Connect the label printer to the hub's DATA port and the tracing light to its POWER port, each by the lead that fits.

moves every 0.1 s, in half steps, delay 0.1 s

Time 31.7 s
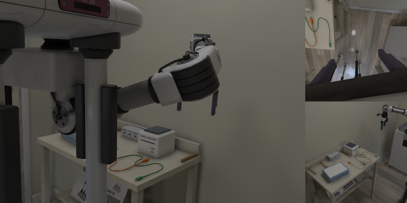C511 R541558501500600500592500460110e525518414

hold
B500502499
B502506498
B503513495
B505519493
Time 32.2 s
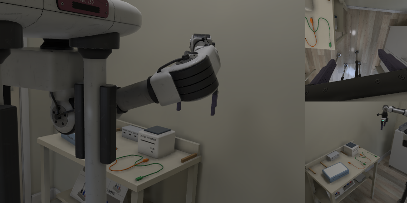C511 R541558501500600500591500459110e524518414

B506525490
B508530488
B509535486
B510539485
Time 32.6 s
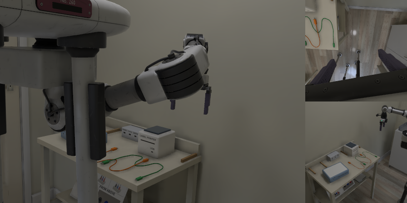C511 R535558505500600500590500457110e517518417

B511541484
B512542484
B512543483
B511542483
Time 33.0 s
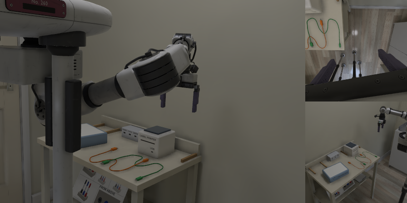C511 R526558511500600500588500453110e504518424

B510541484
B510538486
B509534487
B508530488
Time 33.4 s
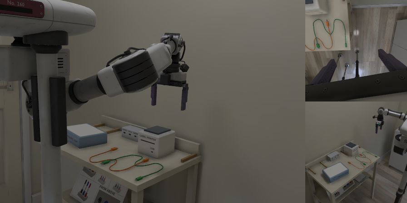C511 R518558517500600500586500449110e491518432

B506525490
B505519492
B503513495
hold
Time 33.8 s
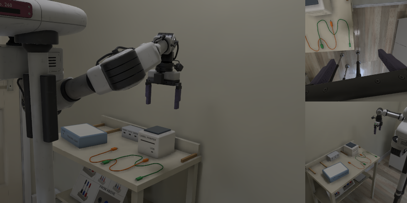C511 R513558521500600500584500446110e484518437

hold
hold
hold
hold
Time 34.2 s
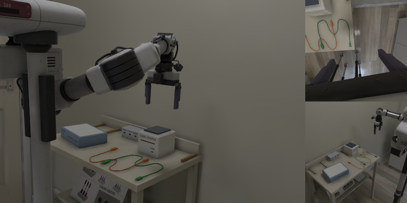C511 R513558521500600500584500446110e483518437

R483516512500488500460
R468534523502474499460
R459544530504456499460
R459542528506442498500e515538501
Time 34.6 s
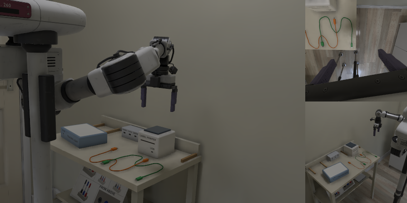C511 R507563525500600501592500462110e485522438

R461542528506432498500e516538503
R461542528506430498460
R461542528506430500460
R463540527507432502468e520552508
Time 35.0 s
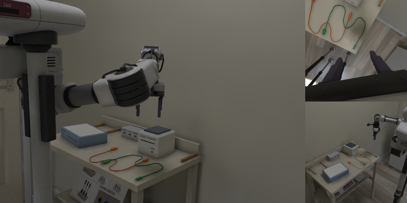C511 R500571530500600505600500504070e488528438

R463540527507432502500e517544513
R463542527505432503500
R462542525505430503500
R462542525506430504500
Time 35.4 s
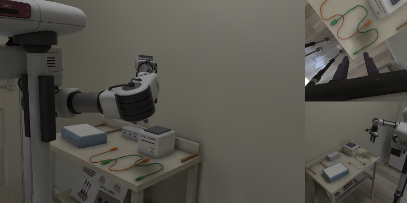C511 R492580536495600508586500551038e492539441

R462542525506432504500e517544526
R463542527504432505500e518536530
R463542527504430505500e518538536
R462542525504430505500e517538539
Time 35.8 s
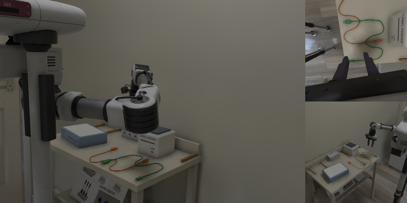C511 R484588541488599507551500586038e496548447

R464544524502432506500e517534545
R464542524500432506500e517530547
R464544524500430506500e517530551
R464544524500430506500e515532552
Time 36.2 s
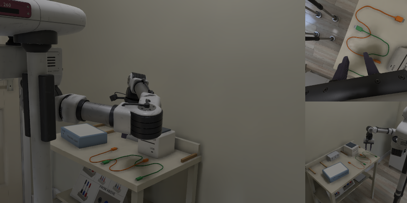C511 R476598546481598500503500600038e499556456

R464544524499432504500e514526554
R463546523499432504500e514500554
R463548523497430505500e514484563
R465548522497434505500e512494561
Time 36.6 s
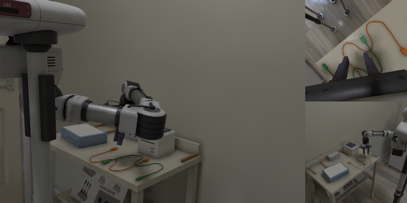C511 R468608551480597488449500586038e503558471

R463554521497450505500e506516557
R466556517499466503500e502524546
R474548511
R484534503500496500500
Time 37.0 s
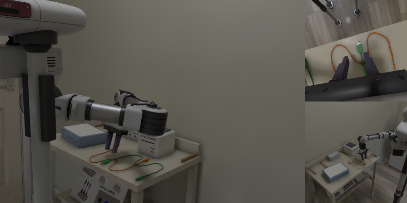C511 R461619555482597481428500569038e504562481

R492518501
hold
hold
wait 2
R495516497500500500496
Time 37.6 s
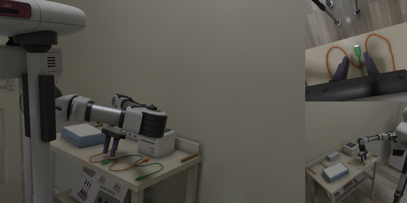C511 R460622555482597481428500569038e504564481

R489532497500502500500
R487538498
R489532497
R492524496
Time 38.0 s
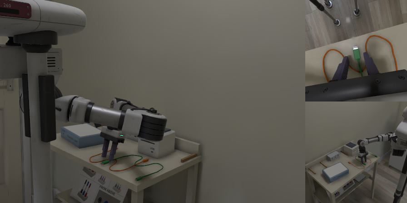C511 R458627555482597481428500570035e503567481

R497514497
R499508498
hold
hold
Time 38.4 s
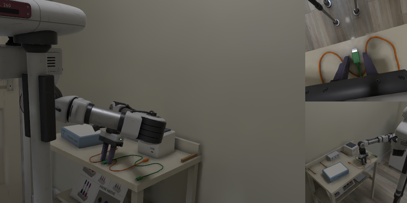C511 R457630554482597482428500570034e503569481

R500504500500500500466
hold
hold
R499504498497500499500
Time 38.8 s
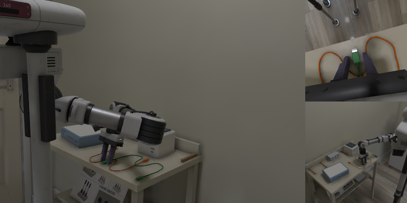C511 R457630554482597482428499570034e503569480

hold
hold
hold
hold
R500482500497506499500
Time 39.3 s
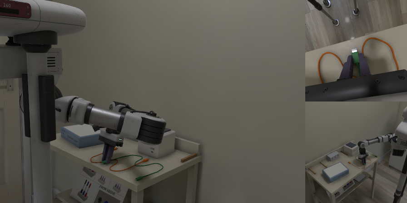C511 R457630554482597482428499570016e503569481

R501456502497514499500
R501432508499536498500e504468494
R500422513500556500500e504466486
R500424519500566500500e503472484
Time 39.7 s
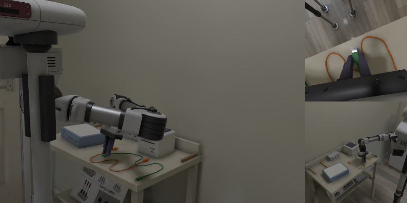C511 R457618556479597486447501585016e503563479

R501430523500568500500e503474489
R503436528500570500500e501470497
R503440535500570500500e503470501
R504446543500568500500e503470510
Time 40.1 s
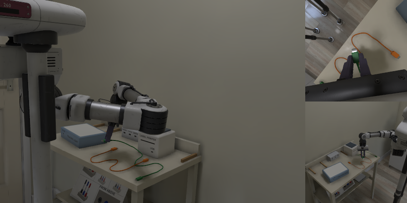C511 R458605560475597496488501599016e504559478

R503452549500568500500e504468513
R505458555500570500500e503466522
R507464559500570500500e501468529
R508470565502568499500e500466534
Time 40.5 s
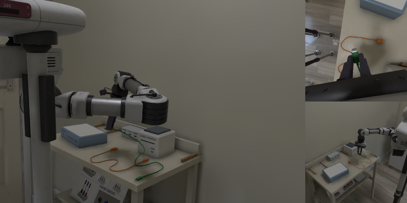C511 R459595573477597510542501591016e505550483

R509480566502568499500
R510490568500570500500
R512496570500570500500
R514506569502570499500e495476548
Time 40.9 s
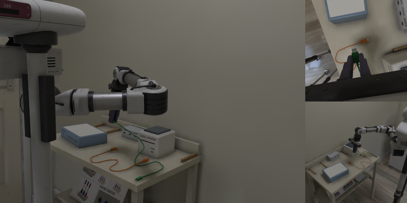C511 R460592585484597518577501564016e504546489

R515512567502570499500e493474549
R515518565502568499500
R517524564500568500500
R520530561500570500500
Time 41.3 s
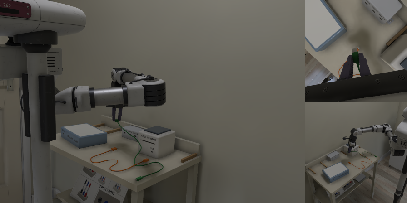C511 R463595599495597524598500520016e503542500

R519534559502570499500e486500559
R520540555502570499500e484498556
R521544550500568500500
R524550549500568500500
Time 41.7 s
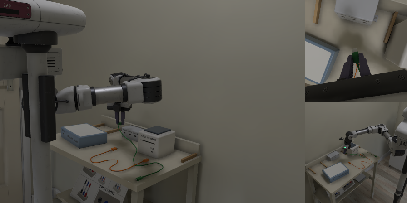C511 R468603611508597524596500470016e500541512

R526556548500566500500
R527562544501548497500
R524560536501528497500e485526537
R519546527502512499500
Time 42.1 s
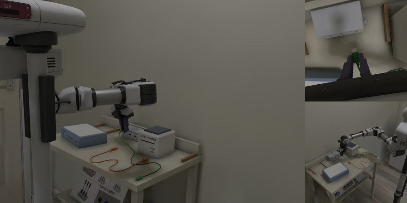C511 R473616621517597518576499435016e495548526

R514530517
R506518506
hold
hold
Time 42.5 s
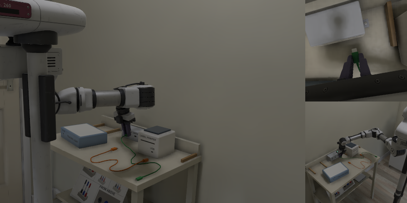C511 R475621623517597519574499433016e495550527

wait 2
R508504504
R513508508
R516512510
R513510508502500499500
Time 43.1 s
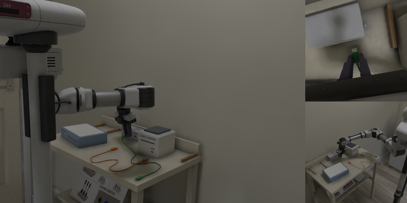C511 R477621624517597519575499433016e495551528

R510506505
R505504503
R503502501
hold
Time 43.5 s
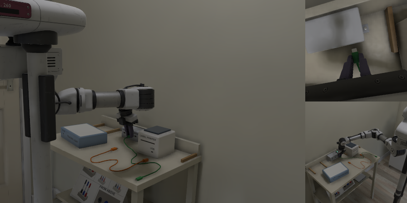C511 R479623625518596519575500433016e495552528

hold
hold
R505500503
R512502505
R513504506501500497500
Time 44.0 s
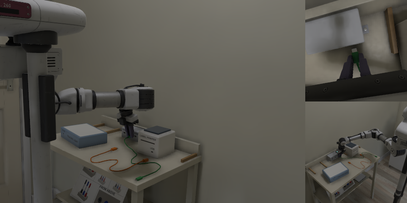C511 R480623626518596519575500433016e494552528

R511506507
R507504508
R508502510
R508500510
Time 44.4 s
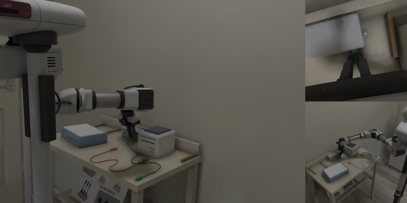C511 R482624627519596520575499433016e494553529

R510498511
R513498515e496496508
R514500517e495492510
R513500513e497498505
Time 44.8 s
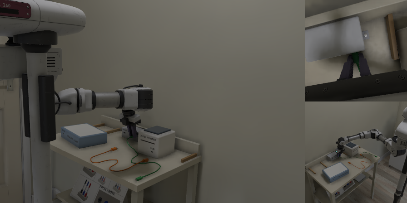C511 R483624629518597519575499433016e493553530

R510498511504500499500e499500503
hold
hold
R504500505
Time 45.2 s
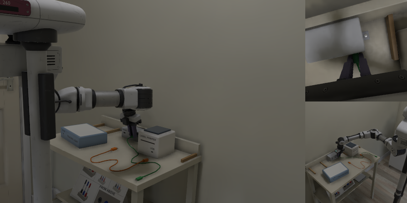C511 R483624629517597518574499433016e493553531

R500500500
R499500498
hold
hold
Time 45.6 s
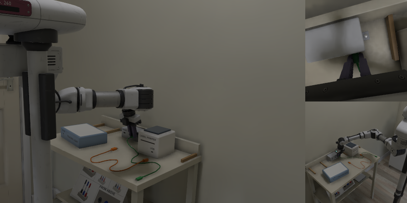C511 R483624629518596520575500433016e494553530

R499498498500500500515
hold
R498500501
hold
hold
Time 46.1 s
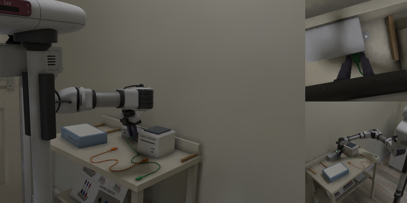C511 R483624629518596520575500433031e494553530

hold
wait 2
R499484496
R491470490
R470460474498498501500
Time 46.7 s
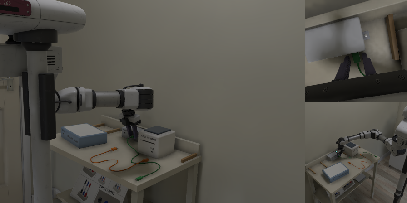C511 R482623628518596520575500433031e494553529

R451462453498496501507
R450466424497494503500e524468446
R463470399497492503500e530466425
R482478382495492504500e533474407
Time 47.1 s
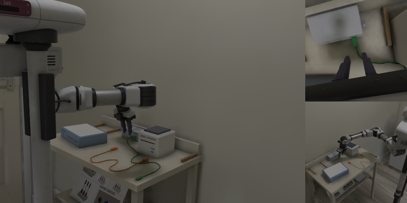C511 R474614617517597520577500436037e498546519

R498486377495490504500e532484391
R514494375495490504500e527488382
R525500376495490504500e518494381
R537504381495490504500e511496372
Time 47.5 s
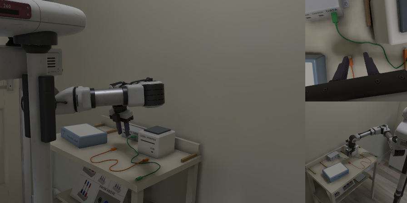C511 R473612594514597518580500441038e503544502

R547514386495490504500e502502371
R562522393495490504500e492504379
R571528407495492504500
R570532437494494502500
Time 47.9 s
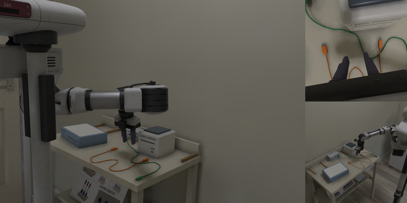C511 R485615568510598516585500447038e503544470

R564532464496496501500
R549526488
R534518500
R516510503
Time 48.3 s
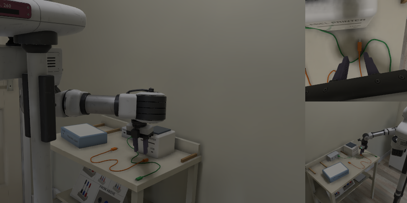C511 R496620562508599515586500449038e502548464

hold
hold
hold
R505508503500512500492e502494506
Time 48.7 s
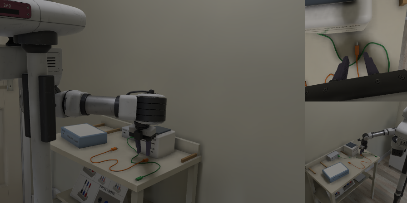C511 R498621562509599514586500449038e502548464

R508516506502524499500e506502513
R509522508502532499500
R509526508500532500500
R511526507500522500500
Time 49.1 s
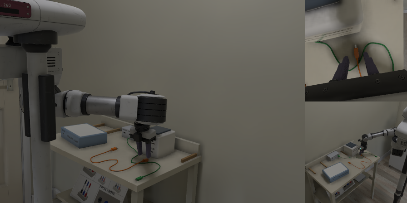C511 R500625564512598513574500433030e503550467

R506526506500512500500
R506520504
R503512503
R500506500
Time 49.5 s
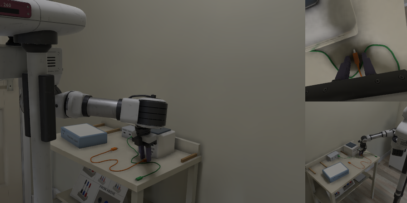C511 R501630564512598512571500429030e503552469

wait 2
R500500500500500500470
hold
R500502500
hold
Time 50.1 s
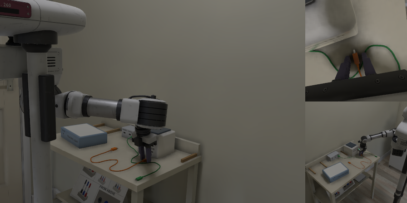C511 R501630564512598512571500429030e503553469

hold
hold
hold
hold
hold
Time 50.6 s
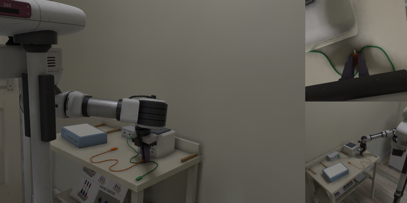C511 R501630564512598512571500429011e503553469

hold
R499480503
R493456504
R475424512e501454510
R452406522
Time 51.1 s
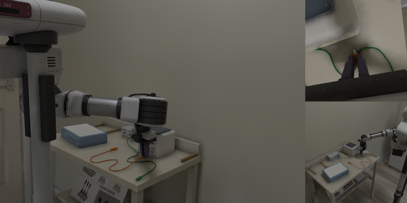C511 R500624565512598512571500429011e503551469

R431404533500502500500
R416418540e503458556
R404432546500504500500e503460573
R396444549e499464587
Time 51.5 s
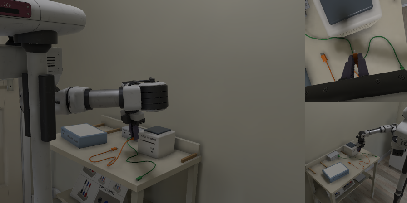C511 R485605572513598513570500428011e503541476

R392456550500502500500e495470594
R391464552500502500500e489474602
R389472553e483480609
R387476554501502502500e473478612
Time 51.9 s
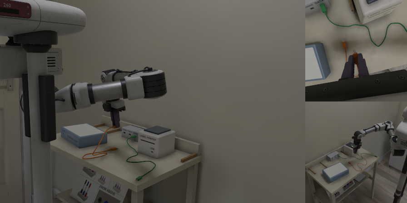C511 R462596583514598512568499427011e503534496

R387482554501504502500
R388488556
R386496556500502500500e449492615
R386500556500502500500e440492612
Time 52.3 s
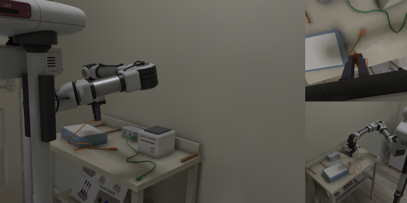C511 R435593595514598512567500425011e493530526

R386504556e432498608
R388510556501502502500e426504602
R388518556501504502500e418510598
R388524556e414516591
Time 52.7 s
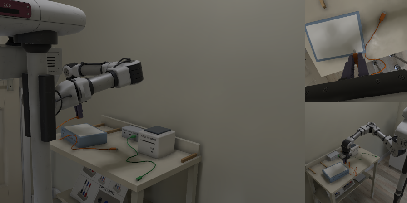C511 R415595606514598511565499424011e482530543

R392534554502502499500e410522584
R395544553e410528573
R403560551501502502500e412538565
R414572547501502502500
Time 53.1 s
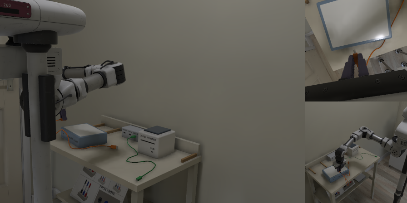C511 R390604618514598511564499423011e458536564

R440576534
R464570524
R485554513
R496538506e491514505
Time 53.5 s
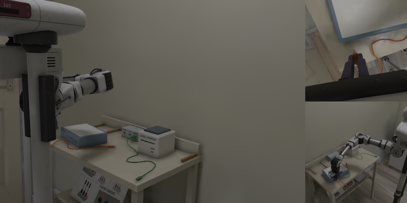C511 R381617623514598511563499423011e449544569

R501520502e500502500
hold
hold
hold
hold
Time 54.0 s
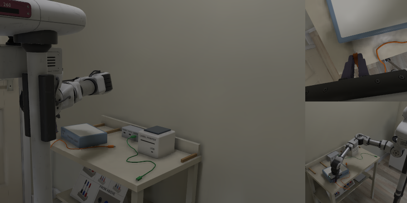C511 R380621624514598511564500423011e448546570

R506504500
R513508502
R515510501
R513510502
R509508501
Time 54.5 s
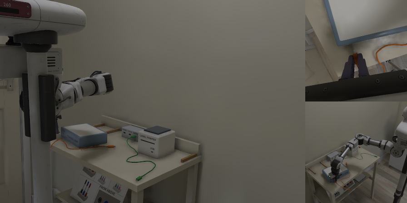C511 R382622624514598511564500423011e450546569

R506504500
hold
hold
hold
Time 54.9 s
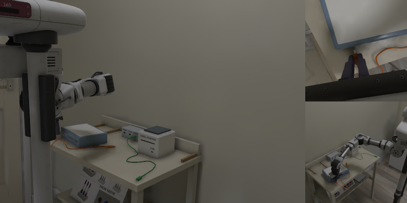C511 R384623624514598511564500423011e451547569

hold
R508500504
R513502508
R513506508500502500500
R510508505
R510506505
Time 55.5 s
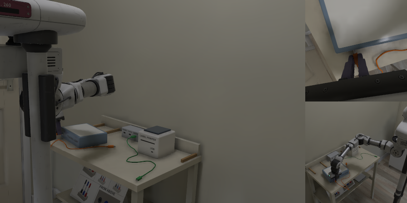C511 R386624625514598511563500422011e452547569

R509502508
R509506508
R511508509
R515510514502500499500
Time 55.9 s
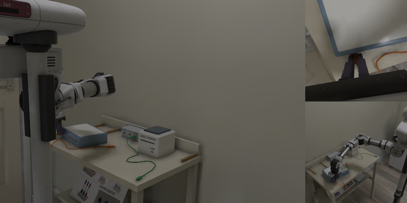C511 R387624626514598511563500422011e452548568

R520510517
hold
hold
R512510511
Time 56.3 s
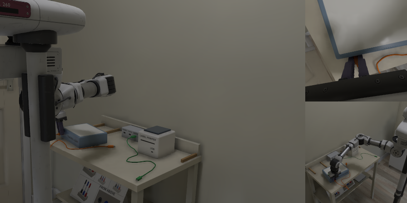C511 R388624627513599511563500423011e453548568

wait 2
R506506506
R503504501
R500502500
R500500500
R500500500
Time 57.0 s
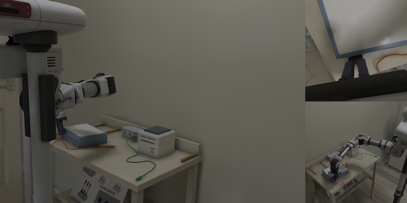C511 R388624627514598512563500422011e453548568

hold
hold
R500500500500500500515
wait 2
R497500499
hold
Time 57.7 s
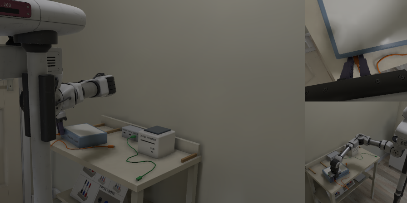C511 R388624627514598512563500422022e453548568

hold
hold
hold
R499484498e498486501
R498466494499498498500e503476497
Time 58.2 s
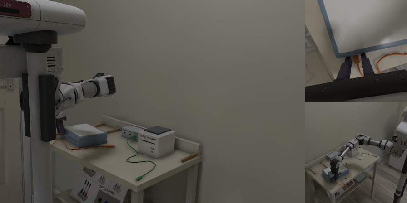C511 R388623626514598511563500422026e452547568

R511446482499490498500e521462487
R529436465500480500512
R549440450500460500500
R562452440500442500500
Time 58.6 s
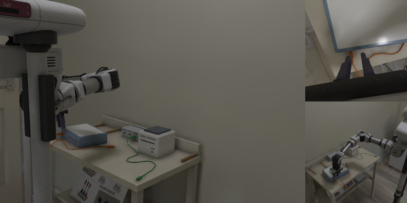C511 R391612622513598513571500429026e457541566

R569466435500434500500e592474428
R569474435500430500500e588478421
R567480436501430497500e582484416
R567484436501430497500e582494408
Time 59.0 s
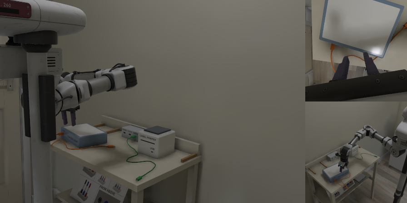C511 R407605607505598519597500476038e480535546

R569488435500432500500e575502402
R569490435500432500500e569504395
R570492437500430500500e561508392
R570494437500430500500e556516387
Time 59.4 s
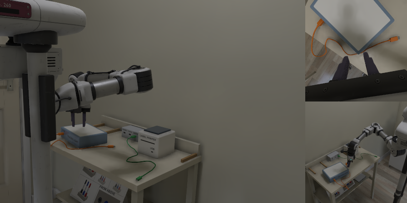C511 R420603595496598520598500519038e492535530

R569496435500430500500e547522386
R569498435500430500500e539526386
R569498435500430500500e528526392
R570500437501430502500e519528397
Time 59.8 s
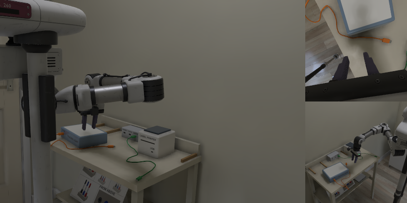C511 R434602582487598517577500564038e502539507

R569502435501430502500e511524400
R570502437500430500500
R570504437500430500500
R568504438500430500500
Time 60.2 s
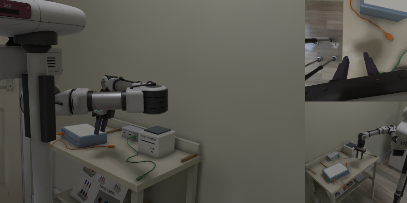C511 R451602567478597507531500595038e504547481

R569508435500430500500e493516435
R569508435498430501500
R569510435498430501500
R570512437499430503500e491512453
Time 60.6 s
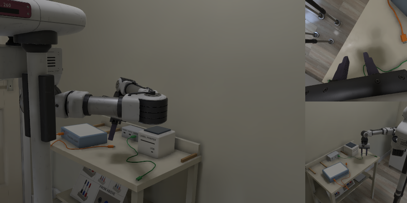C511 R465604553477597495482500598038e503551468

R567514436499428503500e487508454
R567516436500430500500
R568520438500430500500e491496459
R569524435498430501500e487468460
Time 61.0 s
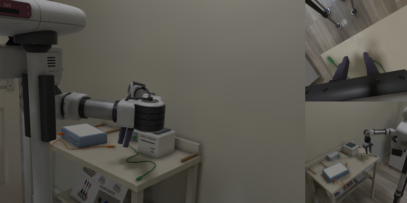C511 R478606542480597486442500581038e501552461

R574532430498436501500e483468455
R575540427498446501500e480492445
R561548436500466500500e479514450
R543548452e483518461
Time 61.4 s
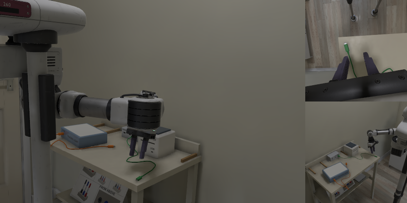C511 R493613527487596477414500550038e497548451

R524544471499496498500
R512532486
R504518494
hold
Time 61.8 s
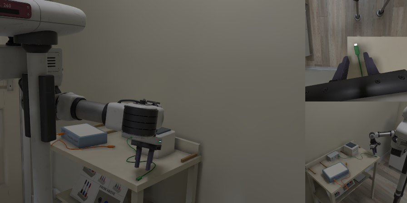C511 R497622522488597477412501547038e495552445

hold
hold
R492516496500502500493
R484530490501504502500
R484536489
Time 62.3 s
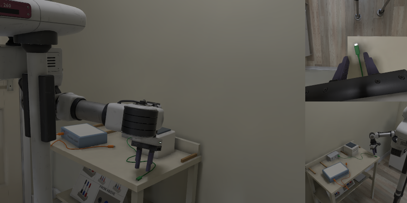C511 R497623521488597477412501548038e495553445

R491530490
R494522494
R497514497
hold
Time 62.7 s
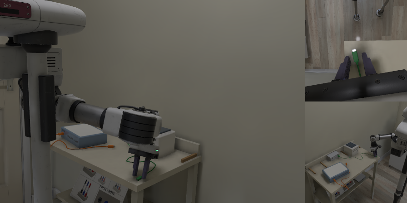C511 R495629519487596477413500549031e494557443

R499502498
R500500500500502500469
hold
R500502500
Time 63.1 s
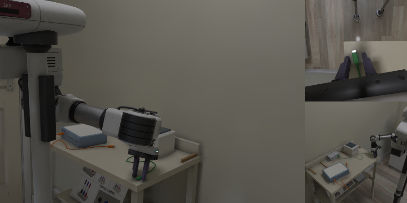C511 R494630519487597477413500549031e493557443

hold
hold
hold
hold
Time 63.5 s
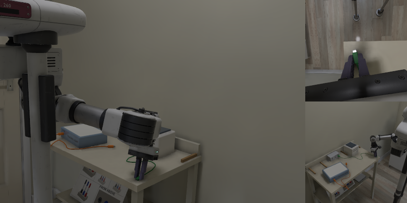C511 R494630519487596477413500550012e493558443

hold
R500478500500508500500
R500458500500518500500e498476492
R499442503500540500500
R497438503500560500500
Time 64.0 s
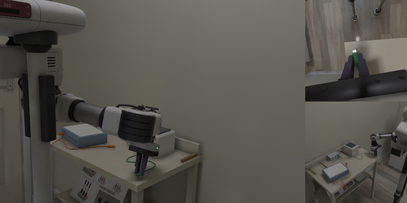C511 R494623519484597480421500562012e493554442

R496438506500570500500
R494442506500572500500e488478477
R493444511500572500500
R494446513500572500500
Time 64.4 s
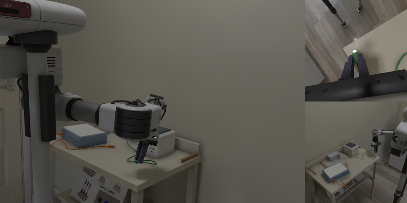C511 R493612520477597489456500590012e491551438

R492446515501572502500e485474480
R490446516501572502500
R488448521500572500500
R487450525500572500500
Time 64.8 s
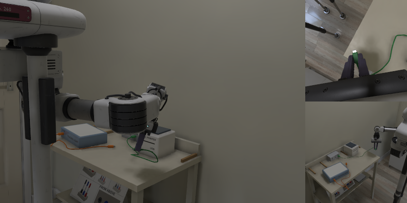C511 R492601524474597502506500600012e488546434

R487456530501572502500e491466490
R486458534501574502500e492460494
R486466540500574500500e494454502
R483476545500572500500e499460509
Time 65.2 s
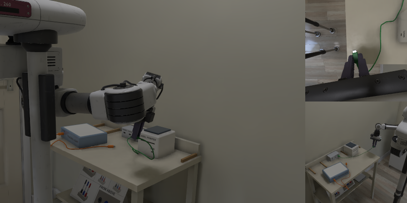C511 R489592530479597515555500583012e486539432

R485484551501572502500e504460518
R490496554501572502500e508460525
R495510554500572500500e511458534
R498520551500572500500e512460538
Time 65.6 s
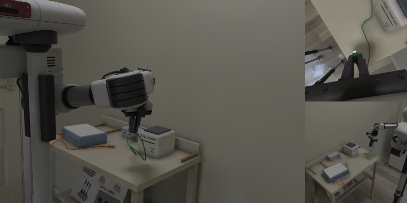C511 R486590542490597524592500539012e487528438

R501530548502572499500e514464542
R504534545502574499500e517472547
R507538540500574500500e528504548
R510540537500572500500e531514549
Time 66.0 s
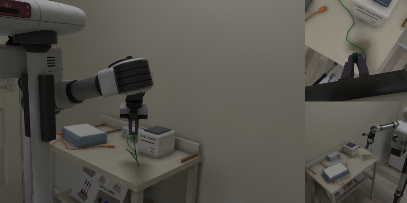C511 R487597552504597526599500488012e491523447

R514544536500572500500e529508558
R515548533500570500500e526500567
R517552532500556500500e526510565
R519554532502540499500e524522553
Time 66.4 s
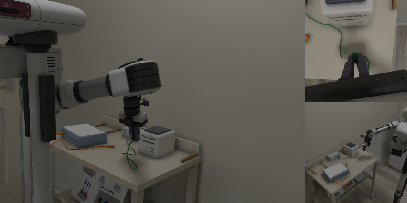C511 R489605558514597522585500448012e496525457

R517546526502520499500e517524539
R512534517
R507516508
hold
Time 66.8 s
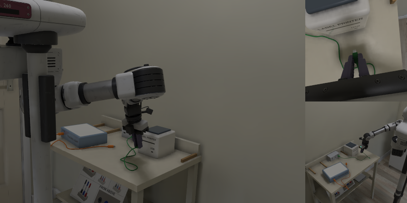C511 R492614563517596521578500437012e500529466

hold
R500500500
R503502501
R511512509
R522522516501502502500
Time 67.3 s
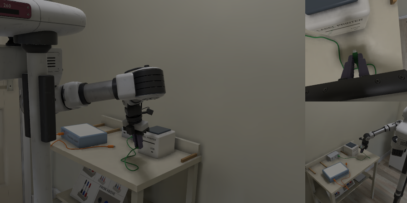C511 R493615563517596521578500437012e500530466

R531530524
R534532527
R531528524
R525524517e506514523
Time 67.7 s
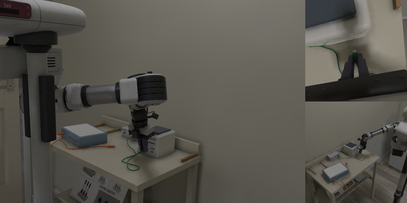C511 R499621568516596521577501437012e502535470

R516516511
R509508508500500500500
R503504503
hold
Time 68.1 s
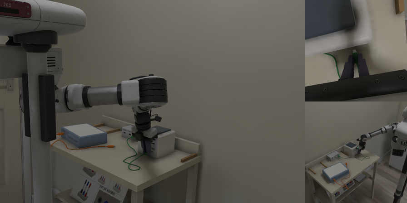C511 R502624570516597521577501437012e503537473

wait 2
R508498504497500499500
R513500506
R513504508
R509506508
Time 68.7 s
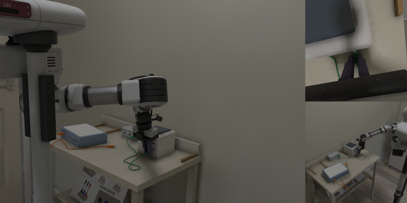C511 R504624571517597519577499436012e503537474

R507504508
R507504508
R508506510
R510508511
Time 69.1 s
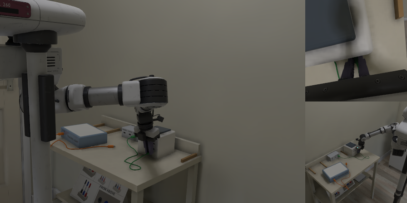C511 R505624572517597519577499437012e503538475

R513510513
R513510515
R513512515
hold
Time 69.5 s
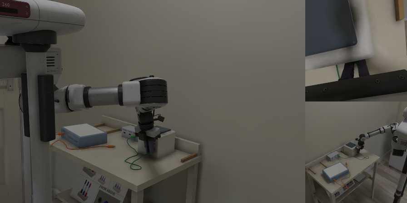C511 R505624573516597519577499437012e503538476

hold
hold
R506506506
R503502501
R500500500
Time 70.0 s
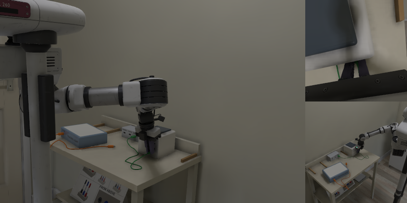C511 R506624574516597519577499437012e503539477

R499500498
hold
hold
R499500498500500500515
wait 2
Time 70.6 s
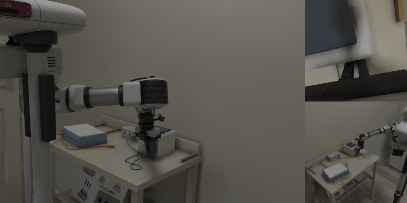C511 R506624574517597520577500437012e503539476

hold
R500500500
hold
hold
hold
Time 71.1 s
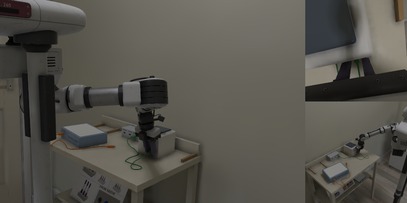C511 R506624573517597520577499437027e503539476

R497484497e497482497
R491468497
R472454505
R447452519501502502511
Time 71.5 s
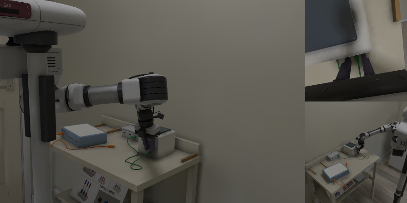C511 R503619573517597520577500436027e502534475

R424462537500512500500e500476551
R407474549500524500500e499478580
R403486557500542500500e496484604
R409494557500558500500e492496616
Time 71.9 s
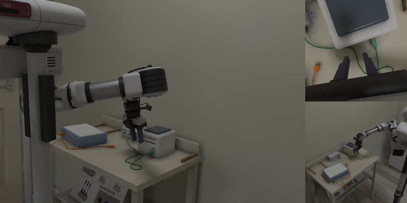C511 R488613581519597518569500428038e502531484

R414502558500566500500e485502623
R412508558501564502500e477510623
R408516560500554500500e468514622
R410522561500542500500e462522616
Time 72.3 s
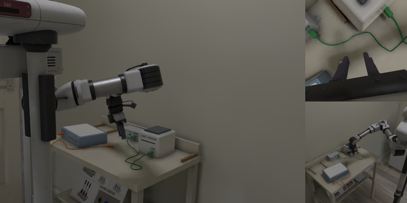C511 R469613593524597508531500405038e499531509

R425528554500524500500e467526591
R447534543e473528566
R471534526
R488528514
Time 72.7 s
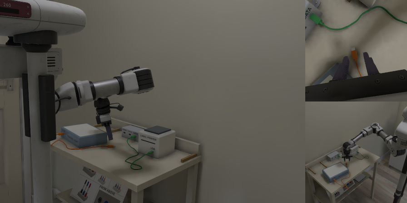C511 R455620603526597504517499401038e492536530

R497516505
hold
hold
R500500500
R500502500502500499496
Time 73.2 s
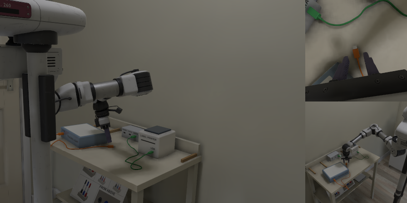C511 R455622604526597504517500401038e491539532

R502516499
R502530499
R504534501
R504528501
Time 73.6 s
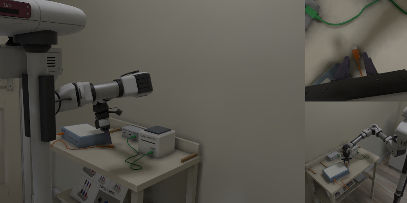C511 R455625604526596505517500401034e492541532

R504520501
R503514501e499502503
hold
hold
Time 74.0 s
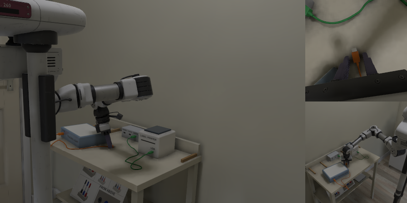C511 R456630604526596505517500401034e491543533

hold
R500500500501500502466
hold
hold
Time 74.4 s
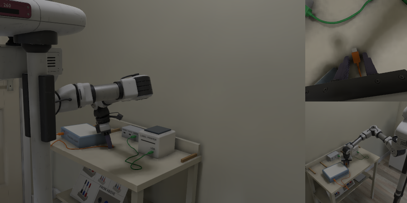C511 R456630604525597505517501401024e492543532

hold
hold
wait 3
R508484499499496498500
R516464503497490499500
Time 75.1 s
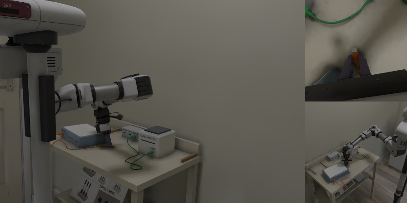C511 R456630604525597505517501401016e492542532

R525436519498474501500
R531422543498458501500e500456487
R532434572500450500500e490466508
R522460594500450500500
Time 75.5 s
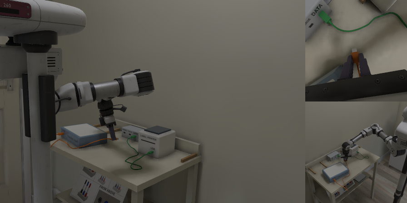C511 R460619609524597508534500406016e492537530

R511494606500448500500
R505520606502450499500
R503536585502460499500e471534547
R502540563502472499500
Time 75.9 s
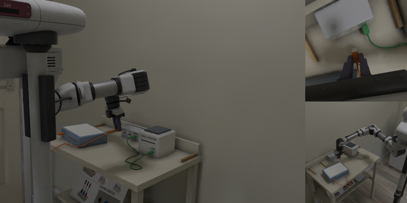C511 R463616629519597516565499424016e487540538

R498532540
R497526524502494499500
R499514511
hold
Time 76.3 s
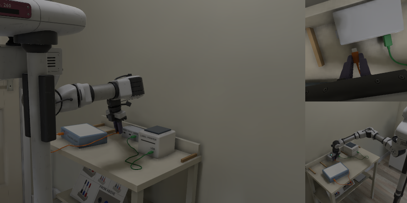C511 R463623639517597519575500434016e483546545

hold
R500500500
R501500502
R506500506
R511500509503502501500
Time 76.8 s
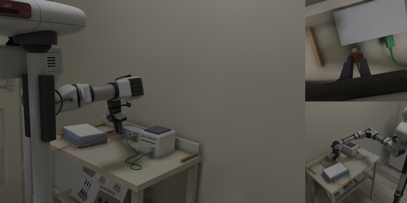C511 R463624639517597519575500434016e483546545

R514502510
R511506509
R509504510
R508500510
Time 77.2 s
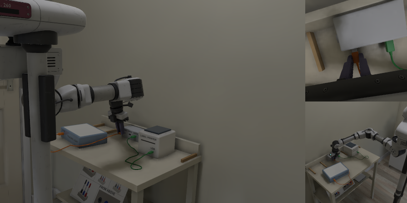C511 R465624641517597519574501433016e483547545

R510500511
R513500513
R516500518
R517502520
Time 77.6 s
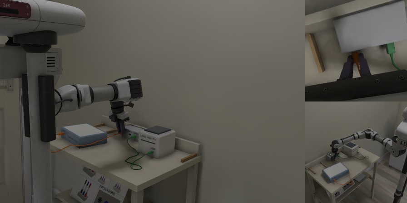C511 R466624642516597518574501433016e482548546

R516502518
hold
hold
R507500508
R503500503
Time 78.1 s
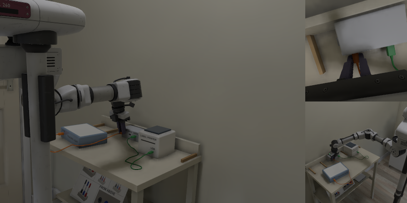C511 R467624643516597518574500433016e482548547

R500500500
hold
hold
R500500500500500500515
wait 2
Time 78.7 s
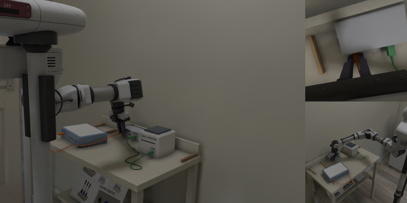C511 R467624643517597520574501433016e482548546

R497500499
hold
hold
hold
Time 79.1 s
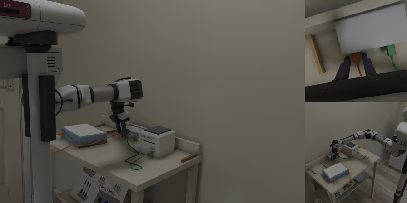C511 R467624642517597520574501433031e482548546

hold
R497484497499500498500e498480501
R494466494
R484444484
R476430472498500501529
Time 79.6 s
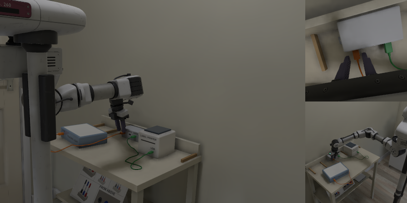C511 R465618641517597519574500433031e483543545

R464418459e513448475
R454414450e512440471
R454426450e510446472
R461444458e507462477
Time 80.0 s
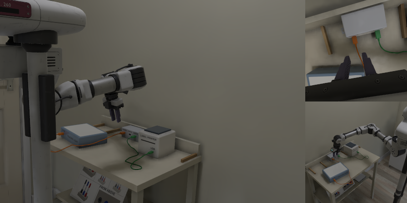C511 R458603633517597519574500433031e485535540

R473464469e503474484
R481476479
hold
R497496497
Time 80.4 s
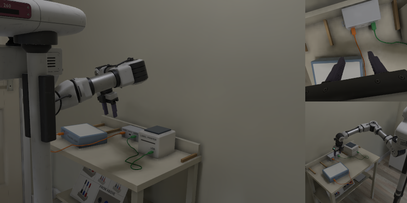C511 R452595627517597519574500433060e486528537

hold
hold
hold
hold
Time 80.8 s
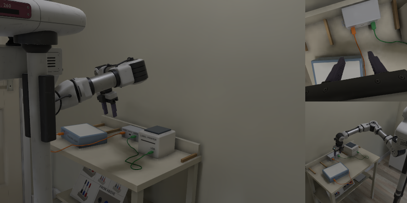C511 R452595627517597519574500433060e486528537

hold
hold
hold
hold
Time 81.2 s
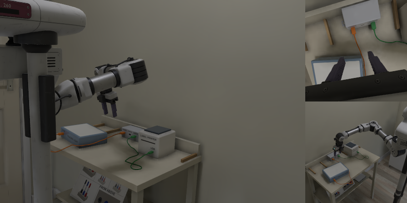C511 R452595627517597519574500433060e486528537

done
